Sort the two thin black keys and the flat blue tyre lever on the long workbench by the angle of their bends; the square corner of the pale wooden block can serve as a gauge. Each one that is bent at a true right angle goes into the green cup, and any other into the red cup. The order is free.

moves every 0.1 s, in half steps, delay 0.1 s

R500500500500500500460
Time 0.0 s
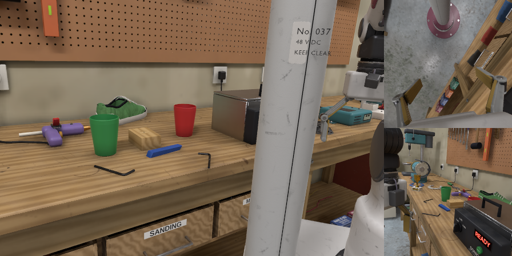C516 R607560421500600500404500529144

R489498501500498500460
R473494499500494500460
R447490496501490497500
R424490493501486493460
R402490493504486485460
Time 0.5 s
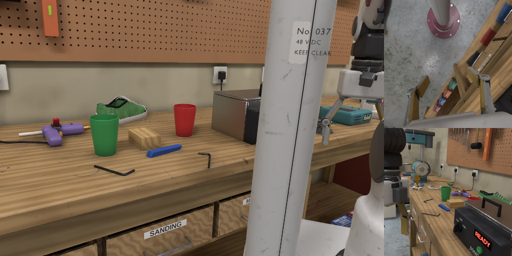C516 R600559420501600500403501524094

R388490492508488479460
R377492491512490474460
R372492491516490477463
R371494492521488479500
R371494492524488485500
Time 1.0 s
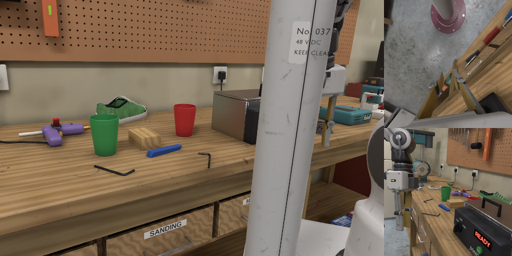C516 R573557419520597512403518516018

R369496492528488489500
R367496493529488496500
R367498493529488502500
R367500493530488508500
R367502493530490513500
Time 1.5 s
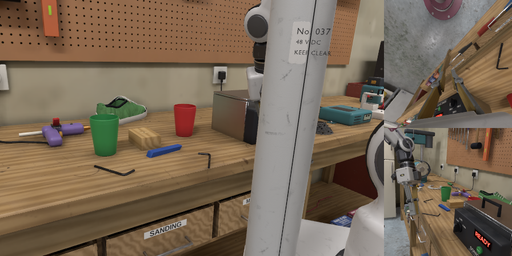C516 R545556417521592534402518512018

R367502493527492516500
R371506493524494520500
R382508493518494520500
R403512494514496520500
R424514498509498515500
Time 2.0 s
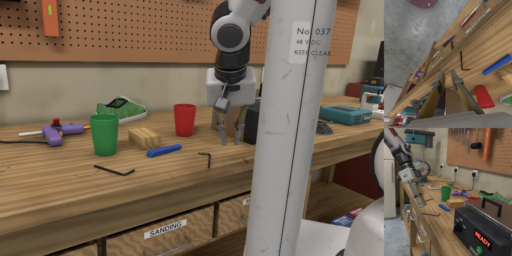C516 R523557416510588547401506510018

R449514499505500511500
R467512500503500507500
R483508501
hold
R498502501
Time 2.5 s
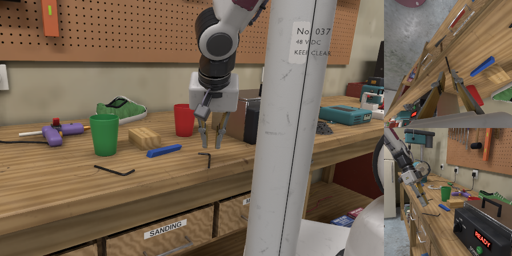C516 R515560416505587550401501510018

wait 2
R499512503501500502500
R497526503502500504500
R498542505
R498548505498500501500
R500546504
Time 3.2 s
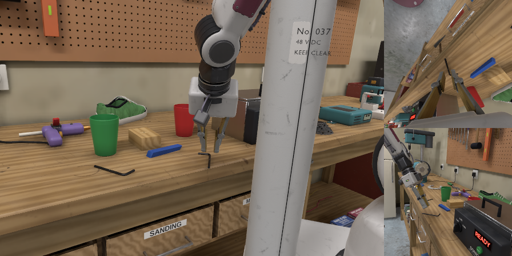C516 R515564417504586550401499510018

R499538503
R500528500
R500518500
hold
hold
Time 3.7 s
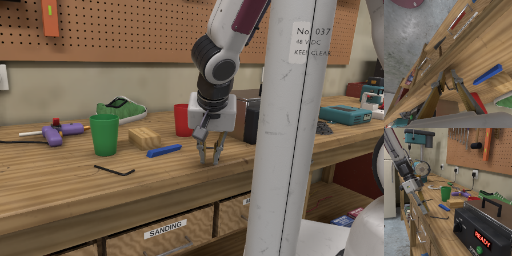C516 R515571417504587549401499510018

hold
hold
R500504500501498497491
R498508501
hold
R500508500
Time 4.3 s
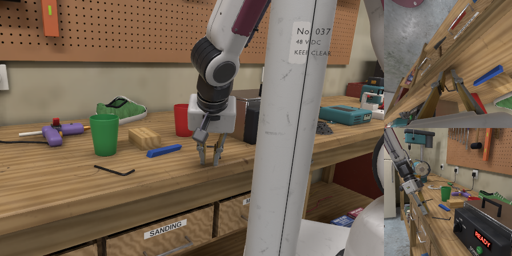C516 R515571417505586550400500509011

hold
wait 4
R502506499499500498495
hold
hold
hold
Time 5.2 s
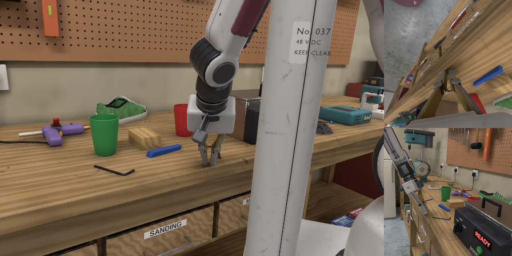C516 R515571417505586550400500509001

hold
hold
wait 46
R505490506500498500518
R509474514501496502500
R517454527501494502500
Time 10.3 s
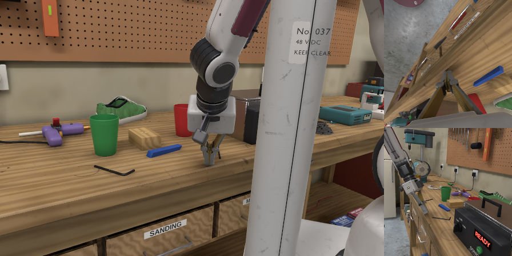C516 R515570418504586550400500508000

R524444537501492502500
R530442546501492502500
R533448548501492502500
R530464546501492502500
R525482539499494498500
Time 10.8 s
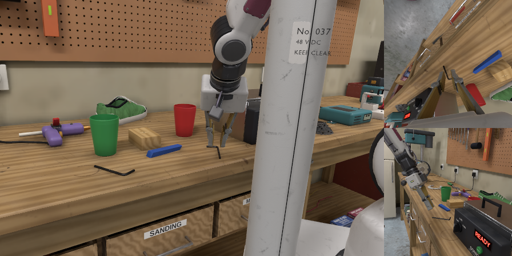C516 R521560427500586550400499503018

R514496526
R507504515498498496500
R503504505499498498500
hold
hold
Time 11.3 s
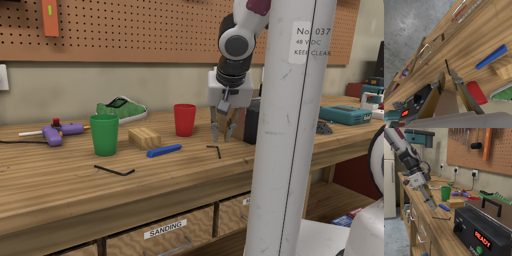C516 R523560430500587550400500500018

hold
R500504500502500499500
R500510500503500501500
R499524503503502501500
R500534504
R499540507
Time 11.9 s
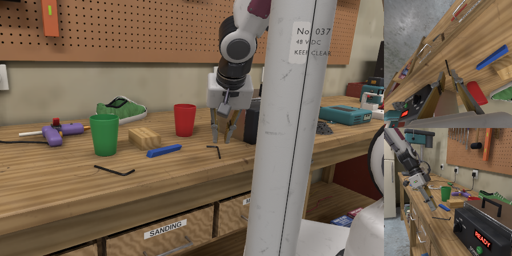C516 R523562430500586551400500501018

R501538506500502500500
R500536504
R501532502
R500524500
R500516500
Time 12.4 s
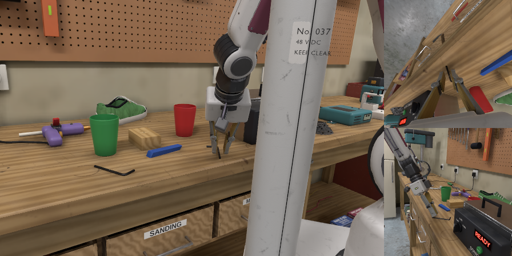C516 R523570431501586551400500502018

hold
hold
hold
hold
R500504500497500499491
R498508501
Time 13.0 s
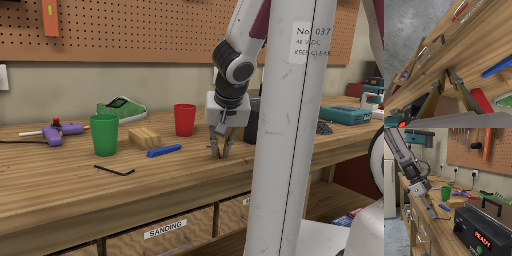C516 R523571431501586550400500502018

R498508501
hold
hold
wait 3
R501506502499500498495
hold
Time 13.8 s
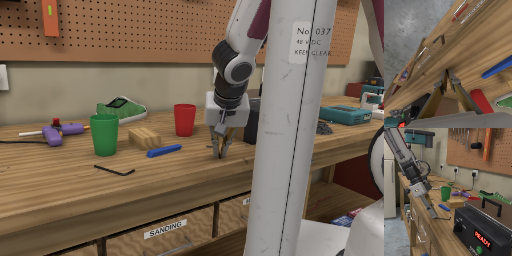C516 R523571431501587550400500502008

hold
hold
hold
R503506501500500500500
hold
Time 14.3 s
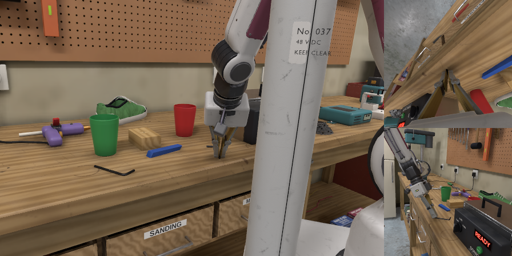C516 R523571431501587550400500502004

hold
hold
hold
R503494501
R500482500
R496468500500506504500
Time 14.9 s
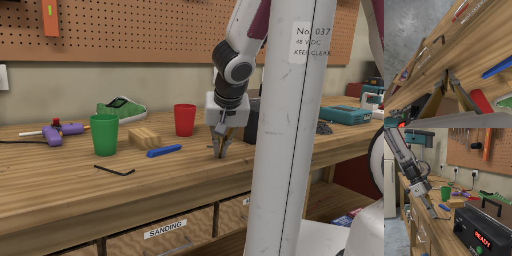C516 R523571432501587550400500502004

R487458500501514511500
R474452501499524518500
R462450500498532525500
R453450499498536529500
R447452500497538532500
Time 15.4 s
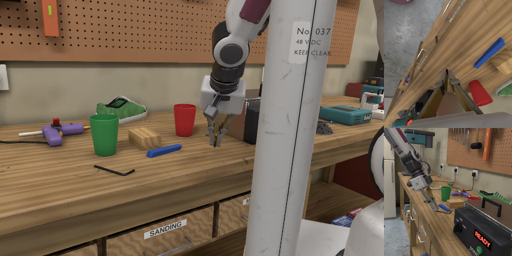C516 R517560432498587549403485521004

R447456500495536531500
R445458501491536533500
R445460501489536534500
R445460501489534534500
R445462499489534534500
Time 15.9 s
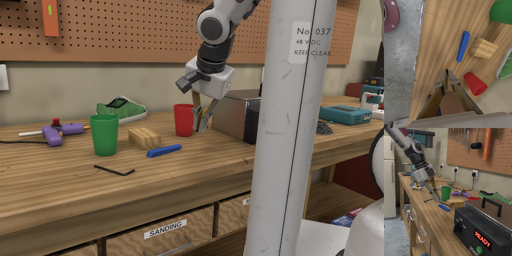C516 R506552432491588546416468544004

R445462499487532535500
R445464499486532535500
R445464499484532536500
R445464499484530536500
R445466499483530534500
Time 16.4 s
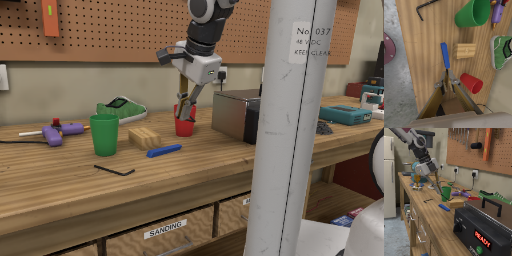C516 R495545432479589541439456566004

R445466499481528535500
R443468500479528536500
R444466502479528536500
R443468500479526536500
R443466500477526537500
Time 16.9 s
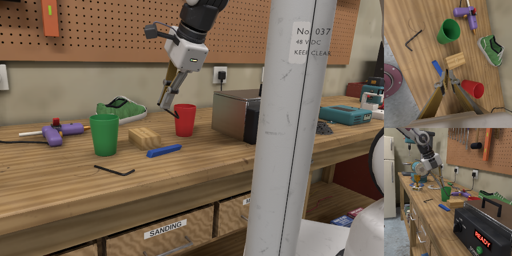C516 R483538432465587534466454582004

R443468500477524537500
R443468500475524536500
R443470500475524536500
R441470501475522536500
R441470501475522536500
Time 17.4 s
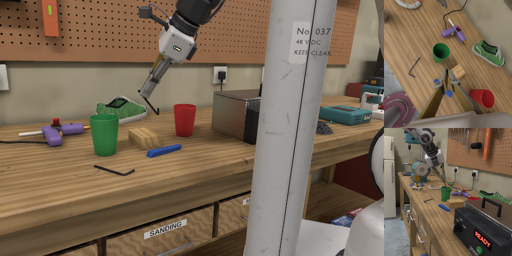C516 R471531432448581527493464593004

R440470499473522537500
R440472499473520537500
R440472499472520535500
R439474502470520536500
R438478500470518536500
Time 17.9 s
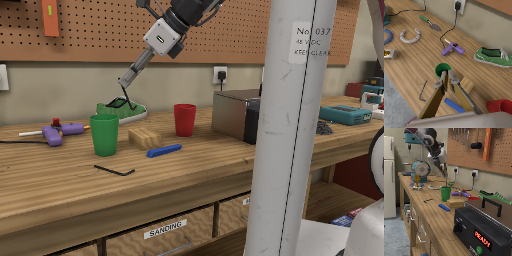C516 R459525432433571521514484598004

R436482501470518536500
R441490501470516531500
R450498501473516528500
R463508502476512520500
R478512499483510515500
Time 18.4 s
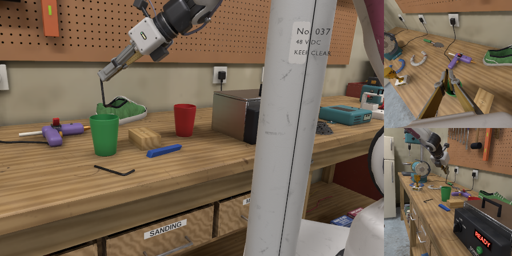C516 R447524432421559517526508596004

R488514499486508509500
R495510498
hold
R500502500498500501500
R500500500
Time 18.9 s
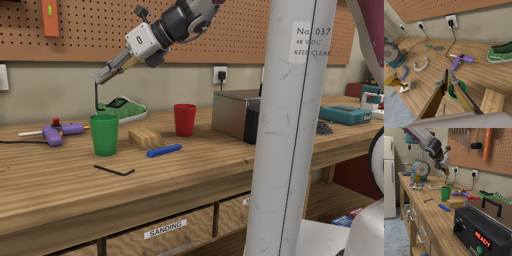C516 R446526432419557516529515594004

hold
hold
R498514501
R497532499
R497552499500502500500
R499566498
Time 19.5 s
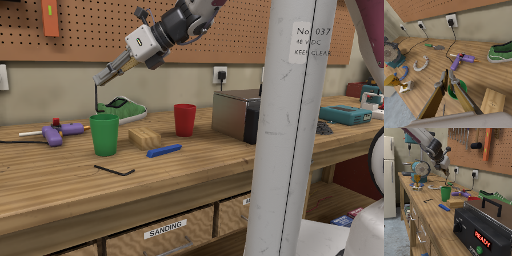C516 R445530432419556516529516594004

R500574500
R500578500
R500572500
R500566500
R500554500
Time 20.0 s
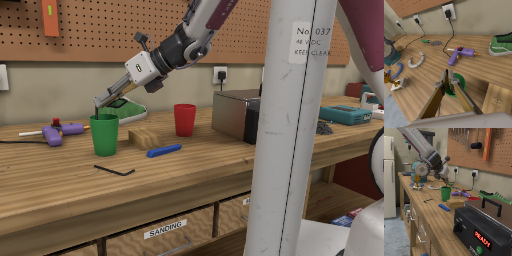C516 R445544432419556516530516594004

R500544500
R500532500
R500522500
R500512500
hold
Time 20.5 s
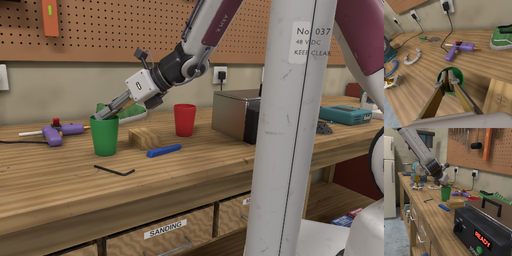C516 R445551432419557516530516594004

hold
hold
R500500500500500500510
R500500500500500500507
hold
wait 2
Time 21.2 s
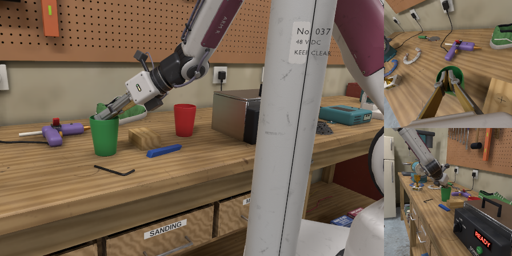C516 R445552432419557516530516594013

hold
hold
hold
hold
R508486498
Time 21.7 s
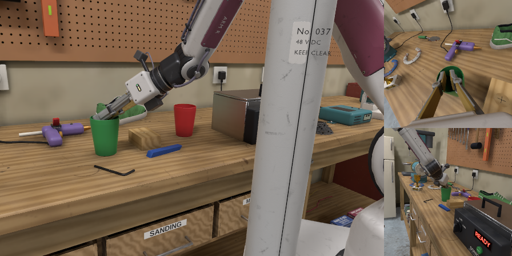C516 R445552432419557516530516594013

R516470497
R527446492503500501500
R534432482504504500500
R542442458506510499500
R550464433507516497500
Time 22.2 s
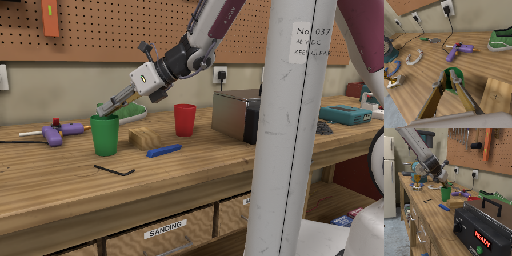C516 R450543430419556518531514594013

R554500411507518492500
R552528403507518486500
R550552402503516479500
R544564405502514475500
R539570414499510474500
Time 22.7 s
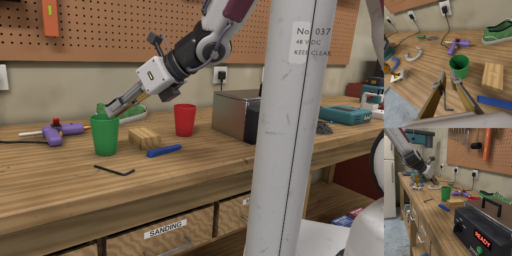C516 R461547410428562531544506590013

R532568426496508473500
R522560443496504478500
R515550460495502480500
R509538476
R504524489498502492500
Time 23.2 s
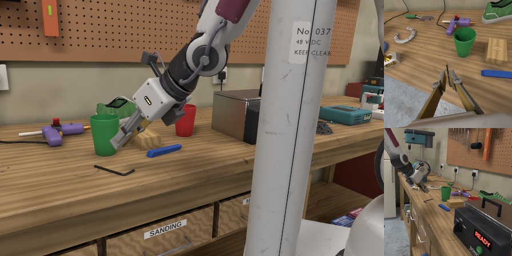C516 R466559399440573532548501588013

R500514496
R499506498
R500502500499500498500
R500500500
hold
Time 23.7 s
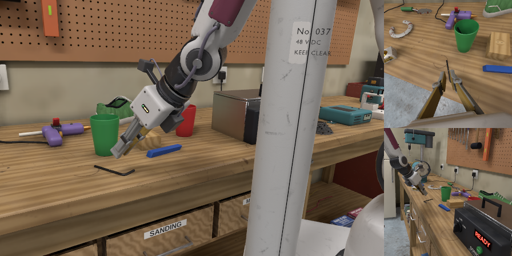C516 R466560398441574532548500588013

hold
hold
R495512503501500502505
R491526504502500504500
R489540505501500502500
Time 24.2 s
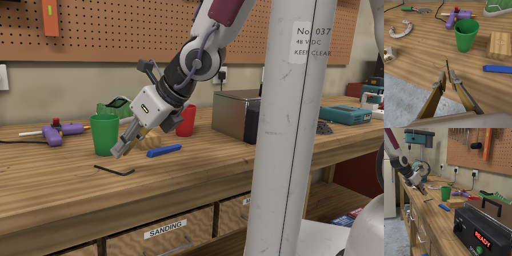C516 R465562398441574532548500588013

R491544504500500500500
R495542503
R496536502
R498526501
R500518500
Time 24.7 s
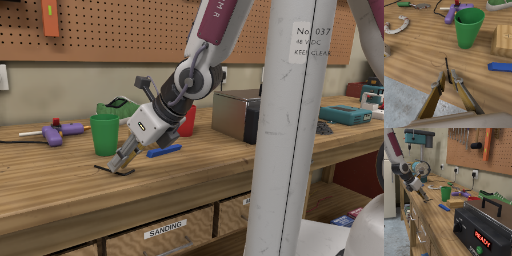C516 R464570399441574532548500588018

hold
hold
hold
R500506500499500498491
R500510500
hold
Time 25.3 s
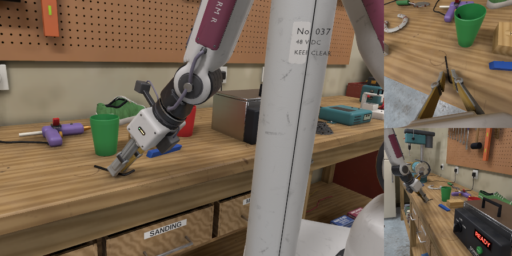C516 R464571399441574532548500588018

hold
hold
R500506500
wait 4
R500506500499500498495
hold
hold
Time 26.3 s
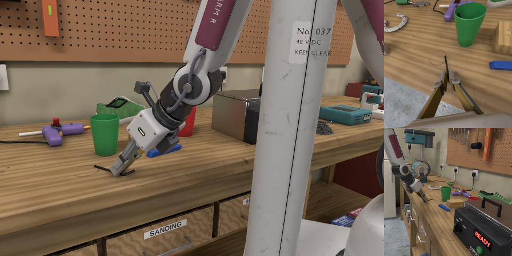C516 R464571399441574532548500588008

hold
hold
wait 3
R501490502
R501474502502498499500
R497466503506490499500
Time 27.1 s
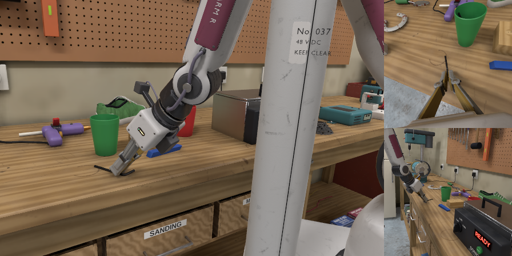C516 R464570399442575532548500588005

R496468506514480498500
R493472510521472497500
R492472512527466496500
R491470515529462496500
R492472517531462495500
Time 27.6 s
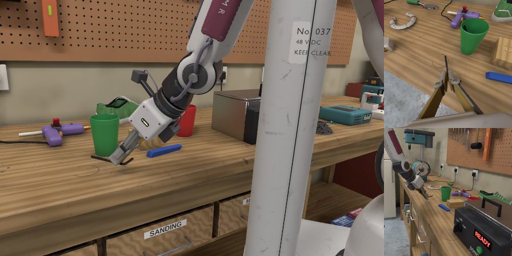C516 R463564401438572531533488594005

R492472517531462496500
R491472515531462496500
R492472517531462496500
R492472517531462495500
R491472518531462495500
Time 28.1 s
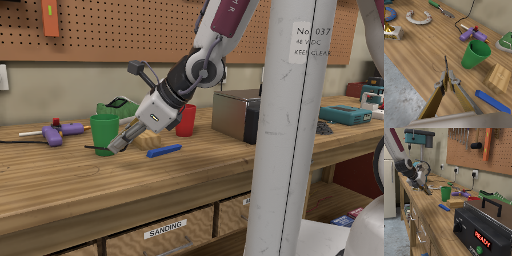C516 R461559404432567529506466594005

R491472518531462496500
R491472518533462496500
R492472517533462496500
R492474517533464496500
R492474517533464496500
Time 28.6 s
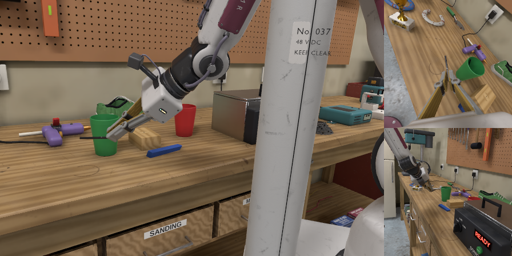C516 R459552408427564524477444580005

R492474517533464496500
R491476515532464494500
R490474516532464494500
R491476518532464494500
R492476517535464495500
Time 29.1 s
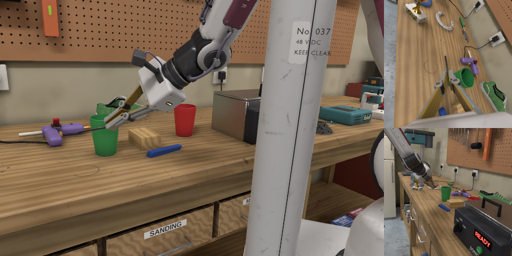C516 R457547411424562520458430558005

R492476517535464495500
R492476517535464495500
R492476517534464493500
R492476517534464493500
R492476517534466493500
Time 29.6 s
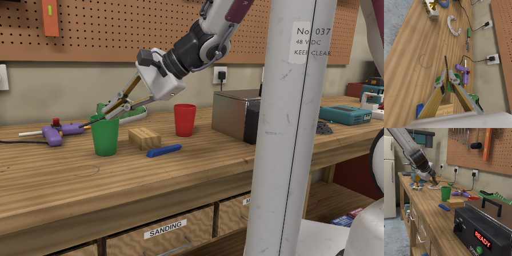C516 R456542415422561514443421523005

R492478517534466493500
R492478517534466493500
R492478517534466493500
R492478517534466493500
R492478517534466493500
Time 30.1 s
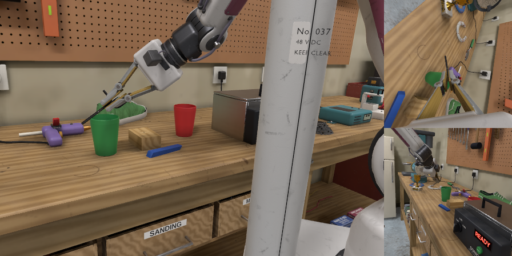C516 R454537419422562510437423488005

R491478515534464493500
R492480517536464492500
R492480517535466490500
R492480517535466490500
R492480517535466490500
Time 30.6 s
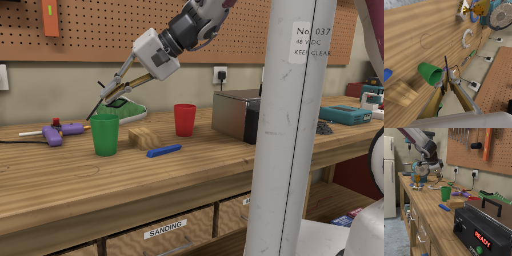C516 R453533422424565507439433457005

R493480519533466491500
R491480519533466491500
R491480519535466490500
R491480519534468489500
R491482518534468489500
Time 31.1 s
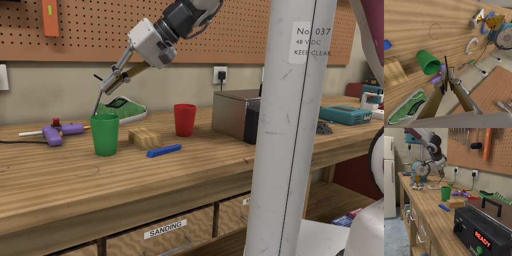C516 R451529425427569505449451429005

R491482519534468489500
R491484519536466488500
R491486519535466486500
R490490522534466487500
R490492522533468485500
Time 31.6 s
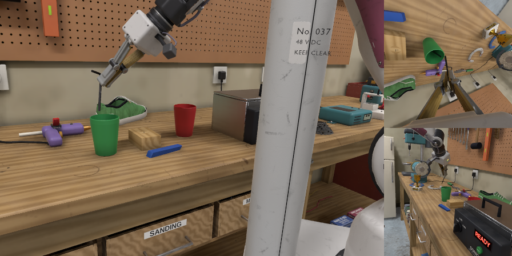C516 R449526429433574506466476409005

R492500521529470487500
R494508516526472486500
R496514511520476486500
R498512505515482489500
R499508503510488493500
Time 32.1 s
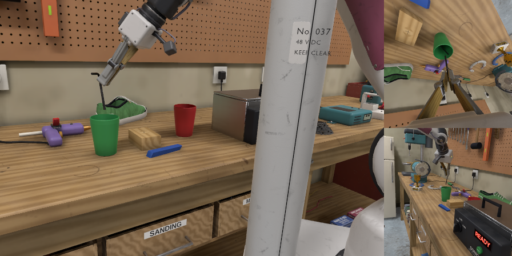C516 R448527433439579507484497401005

R500506500506492495500
hold
R500502500
hold
hold
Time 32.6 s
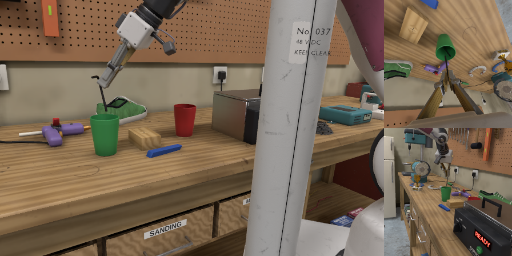C516 R448528433442581507489501401005

R500514500
R499530503
R499550503498500501500
R499562503
R498570501
R498572501
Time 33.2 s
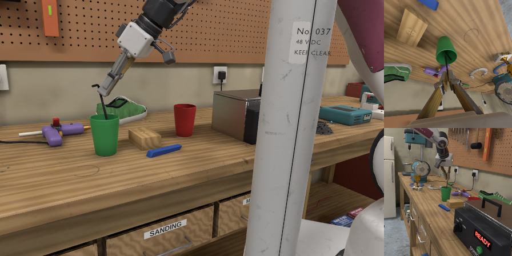C516 R447536433441581506489500401005

R500568500
R500560500
R500552500
R500542500
R502532499
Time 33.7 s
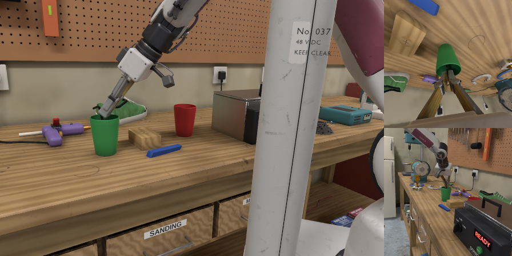C516 R447549434441581506489500401005

R500522500
hold
hold
hold
hold
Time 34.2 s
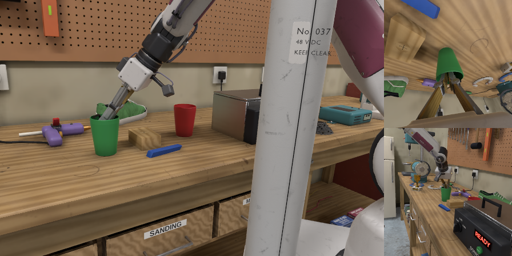C516 R447553433441581506489500401005

R500500500500500500510
R500500500500500500507
hold
hold
hold
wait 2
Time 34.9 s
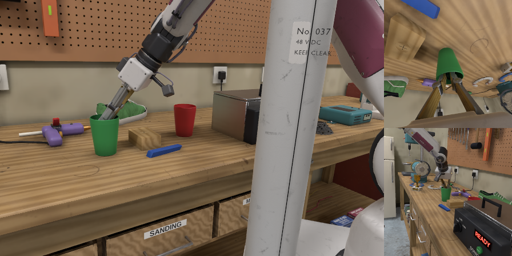C516 R447553433441581506489500401013

hold
R508484498
R517466499
R530450499505494497500
R541446503511486495500
R556460507516476488500
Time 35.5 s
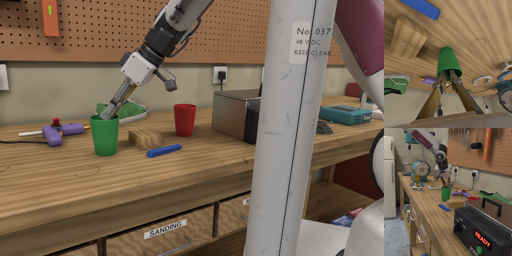C516 R450547433442581507490501400013

R571480516521470484500
R580500520523466478500
R583514523522462477500
R583522523521460473500
R583524523519460474500
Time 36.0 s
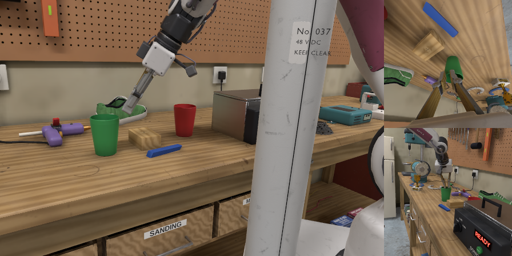C516 R465545437451587507514516402013

R582528524516460473500
R581532522515460471500
R579536523513460472500
R576538522511460471500
R567538520508462474500
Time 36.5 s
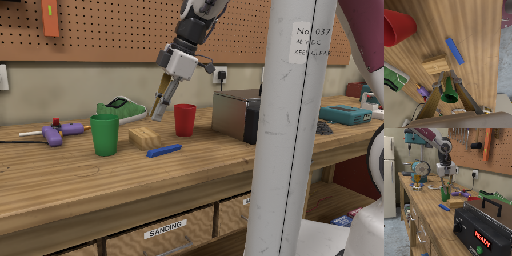C516 R484552442468595505548520415013

R556536516506466475500
R543534513504472480500
R530528508502478486500
R518520505500486491500
R507514501499492494500
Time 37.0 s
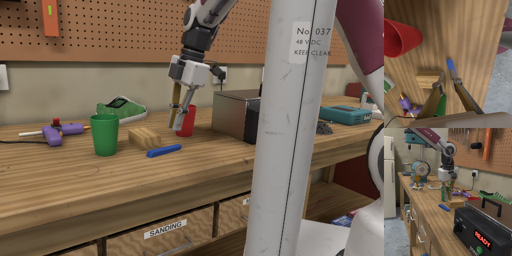C516 R492558444480598502566516426013

R503508501500496496500
hold
R500500500
hold
hold
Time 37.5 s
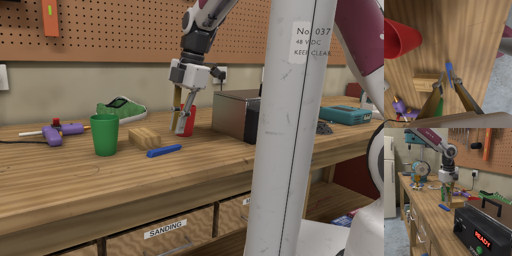C516 R493559444482598502568514428013

R500504500500500500524
R500508500
R498514501498498501500
R497518499
R497522499496498500500
R497524499
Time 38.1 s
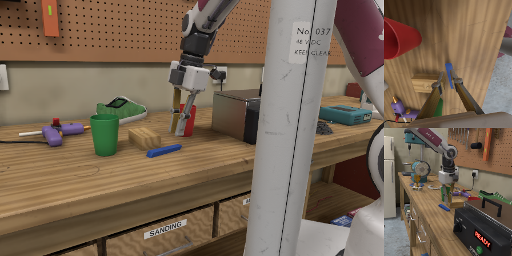C516 R493562444482598501568513428037

R498528501495500498500
R498530501
R500532500497500499500
R500530500
R500524500
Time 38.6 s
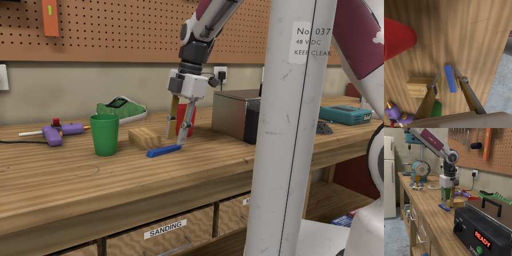C516 R492567444482598498569511428037

R500516500
R500510500
hold
hold
hold
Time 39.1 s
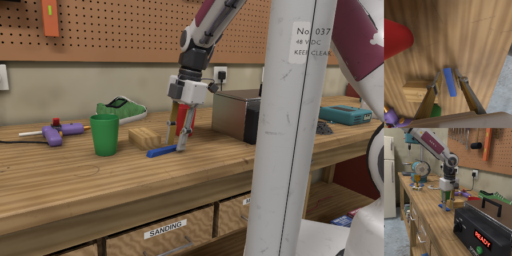C516 R492570444482598498569511428037

R500500500500500500476
hold
hold
hold
hold
hold
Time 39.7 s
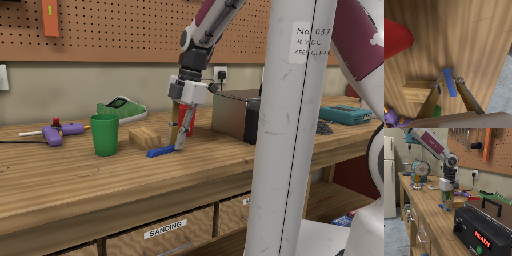C516 R492570444482598498569511428021

hold
R500500500500500500492
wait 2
R500486500
R500472500502498499500
R500456500508494494500
R501446502515490489500
R502432504525484482500
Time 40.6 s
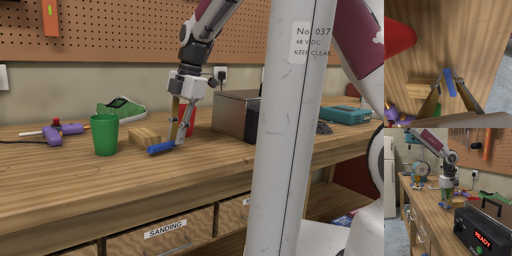C516 R492564444485599501571512431021

R503422507529482478500
R502414510535480475500
R501412513537480476500
R503410516540482477500
R503410521540482477500
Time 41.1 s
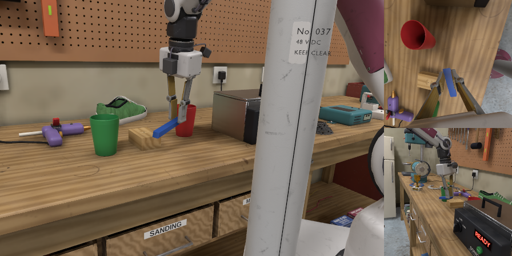C516 R493545447501596527583515446021

R503408525540484477500
R504408531541484479500
R505408540542486481500
R505412548544488480500
R507418563543490478500
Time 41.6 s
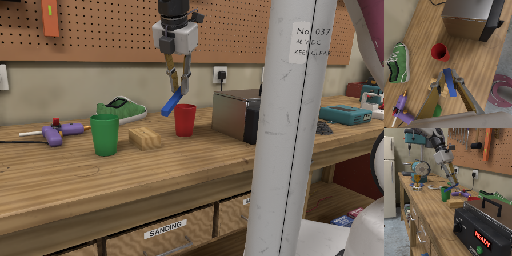C516 R494527454510584554590515459021

R508428575543492478500
R512446592542494476500
R511466601541494474500
R511494601536494472500
R512512592531492472500
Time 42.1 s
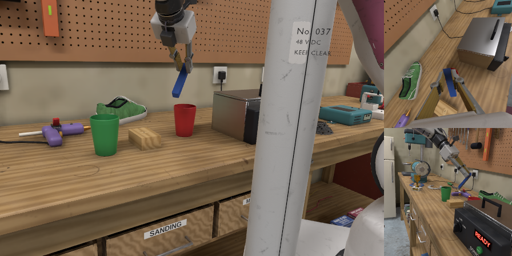C516 R497518473520563575594509467021

R509528571522492477500
R506532550515494480500
R503528530509496487500
R502520514505496491500
hold
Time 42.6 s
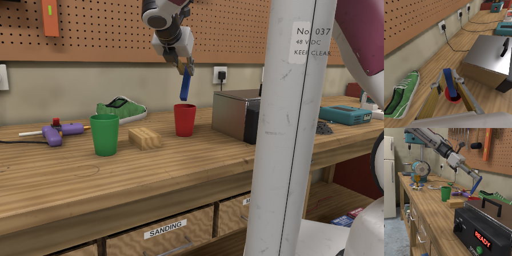C516 R498523482524554581596501471021

R501506502
hold
hold
hold
R502516499
R502532499
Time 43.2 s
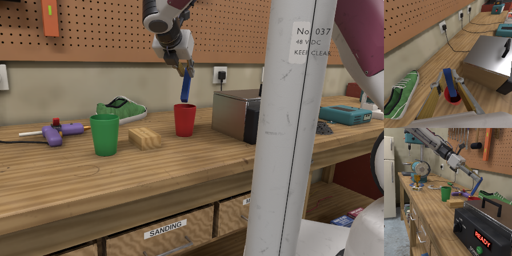C516 R498524482524553581596500472021

R502552499502502499500
R500566500
R500576500
R500576500
R500572500
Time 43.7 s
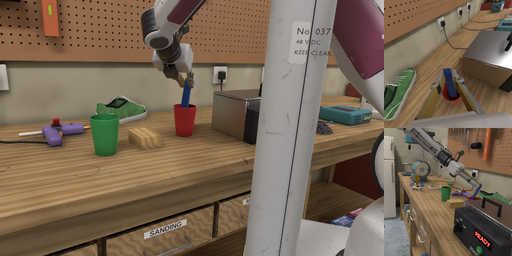C516 R498536482525552581596500471021

R499566498
R500554500
R500544500
R500534500
R500524500
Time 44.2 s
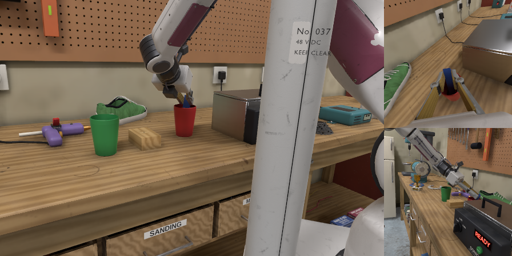C516 R498548482525553581596500471021

hold
hold
hold
hold
R500500500500500500510
R500500500500500500506
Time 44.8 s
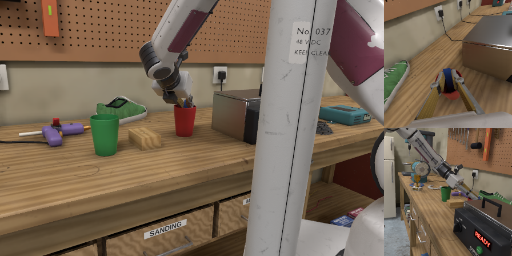C516 R498550482525553581596500471021

hold
hold
hold
hold
hold
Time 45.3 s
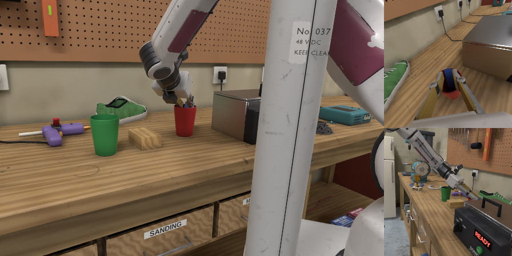C516 R498550482525553581596500471027

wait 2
R497488495
R496476486
R493454475
R490438465
R487418453
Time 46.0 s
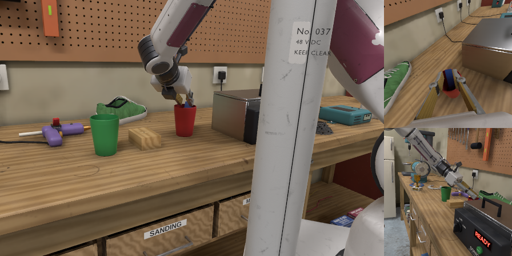C516 R497542478525553581596500471027

R483408444
R483412444
R485424449498500501500
R489444461
R492460473
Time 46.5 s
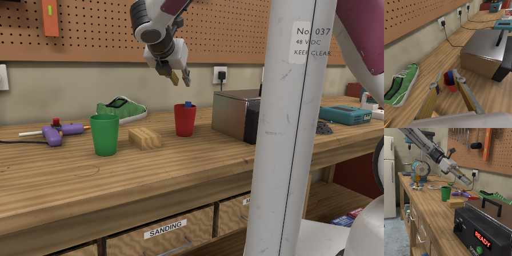C516 R494527468524553581596500471027

R495478485
R499490494500500500500
hold
hold
hold
R500500500500500500540
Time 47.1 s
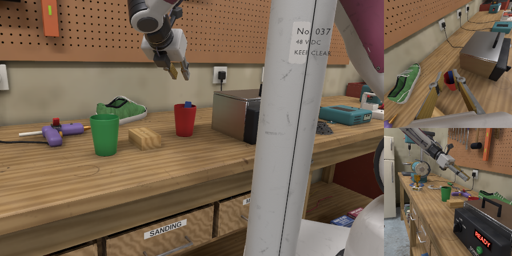C516 R493524466524553581596500471027

R500500500500500500540
R500500500500500500540
R498500501500500500540
R498500501500500500540
R500500500500500500540
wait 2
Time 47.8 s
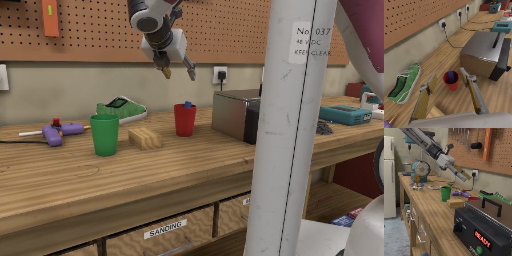C516 R493524466524553581596500471067

hold
hold
hold
hold
hold
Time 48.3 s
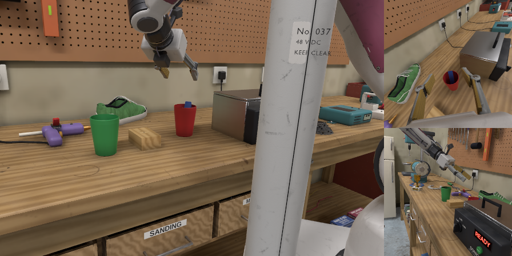C516 R493524466524553581596500471080

hold
hold
hold
hold
hold
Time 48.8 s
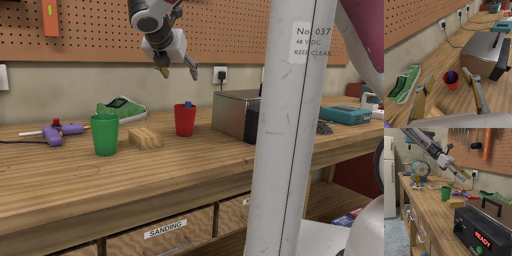C516 R493524466524553581596500471080

done
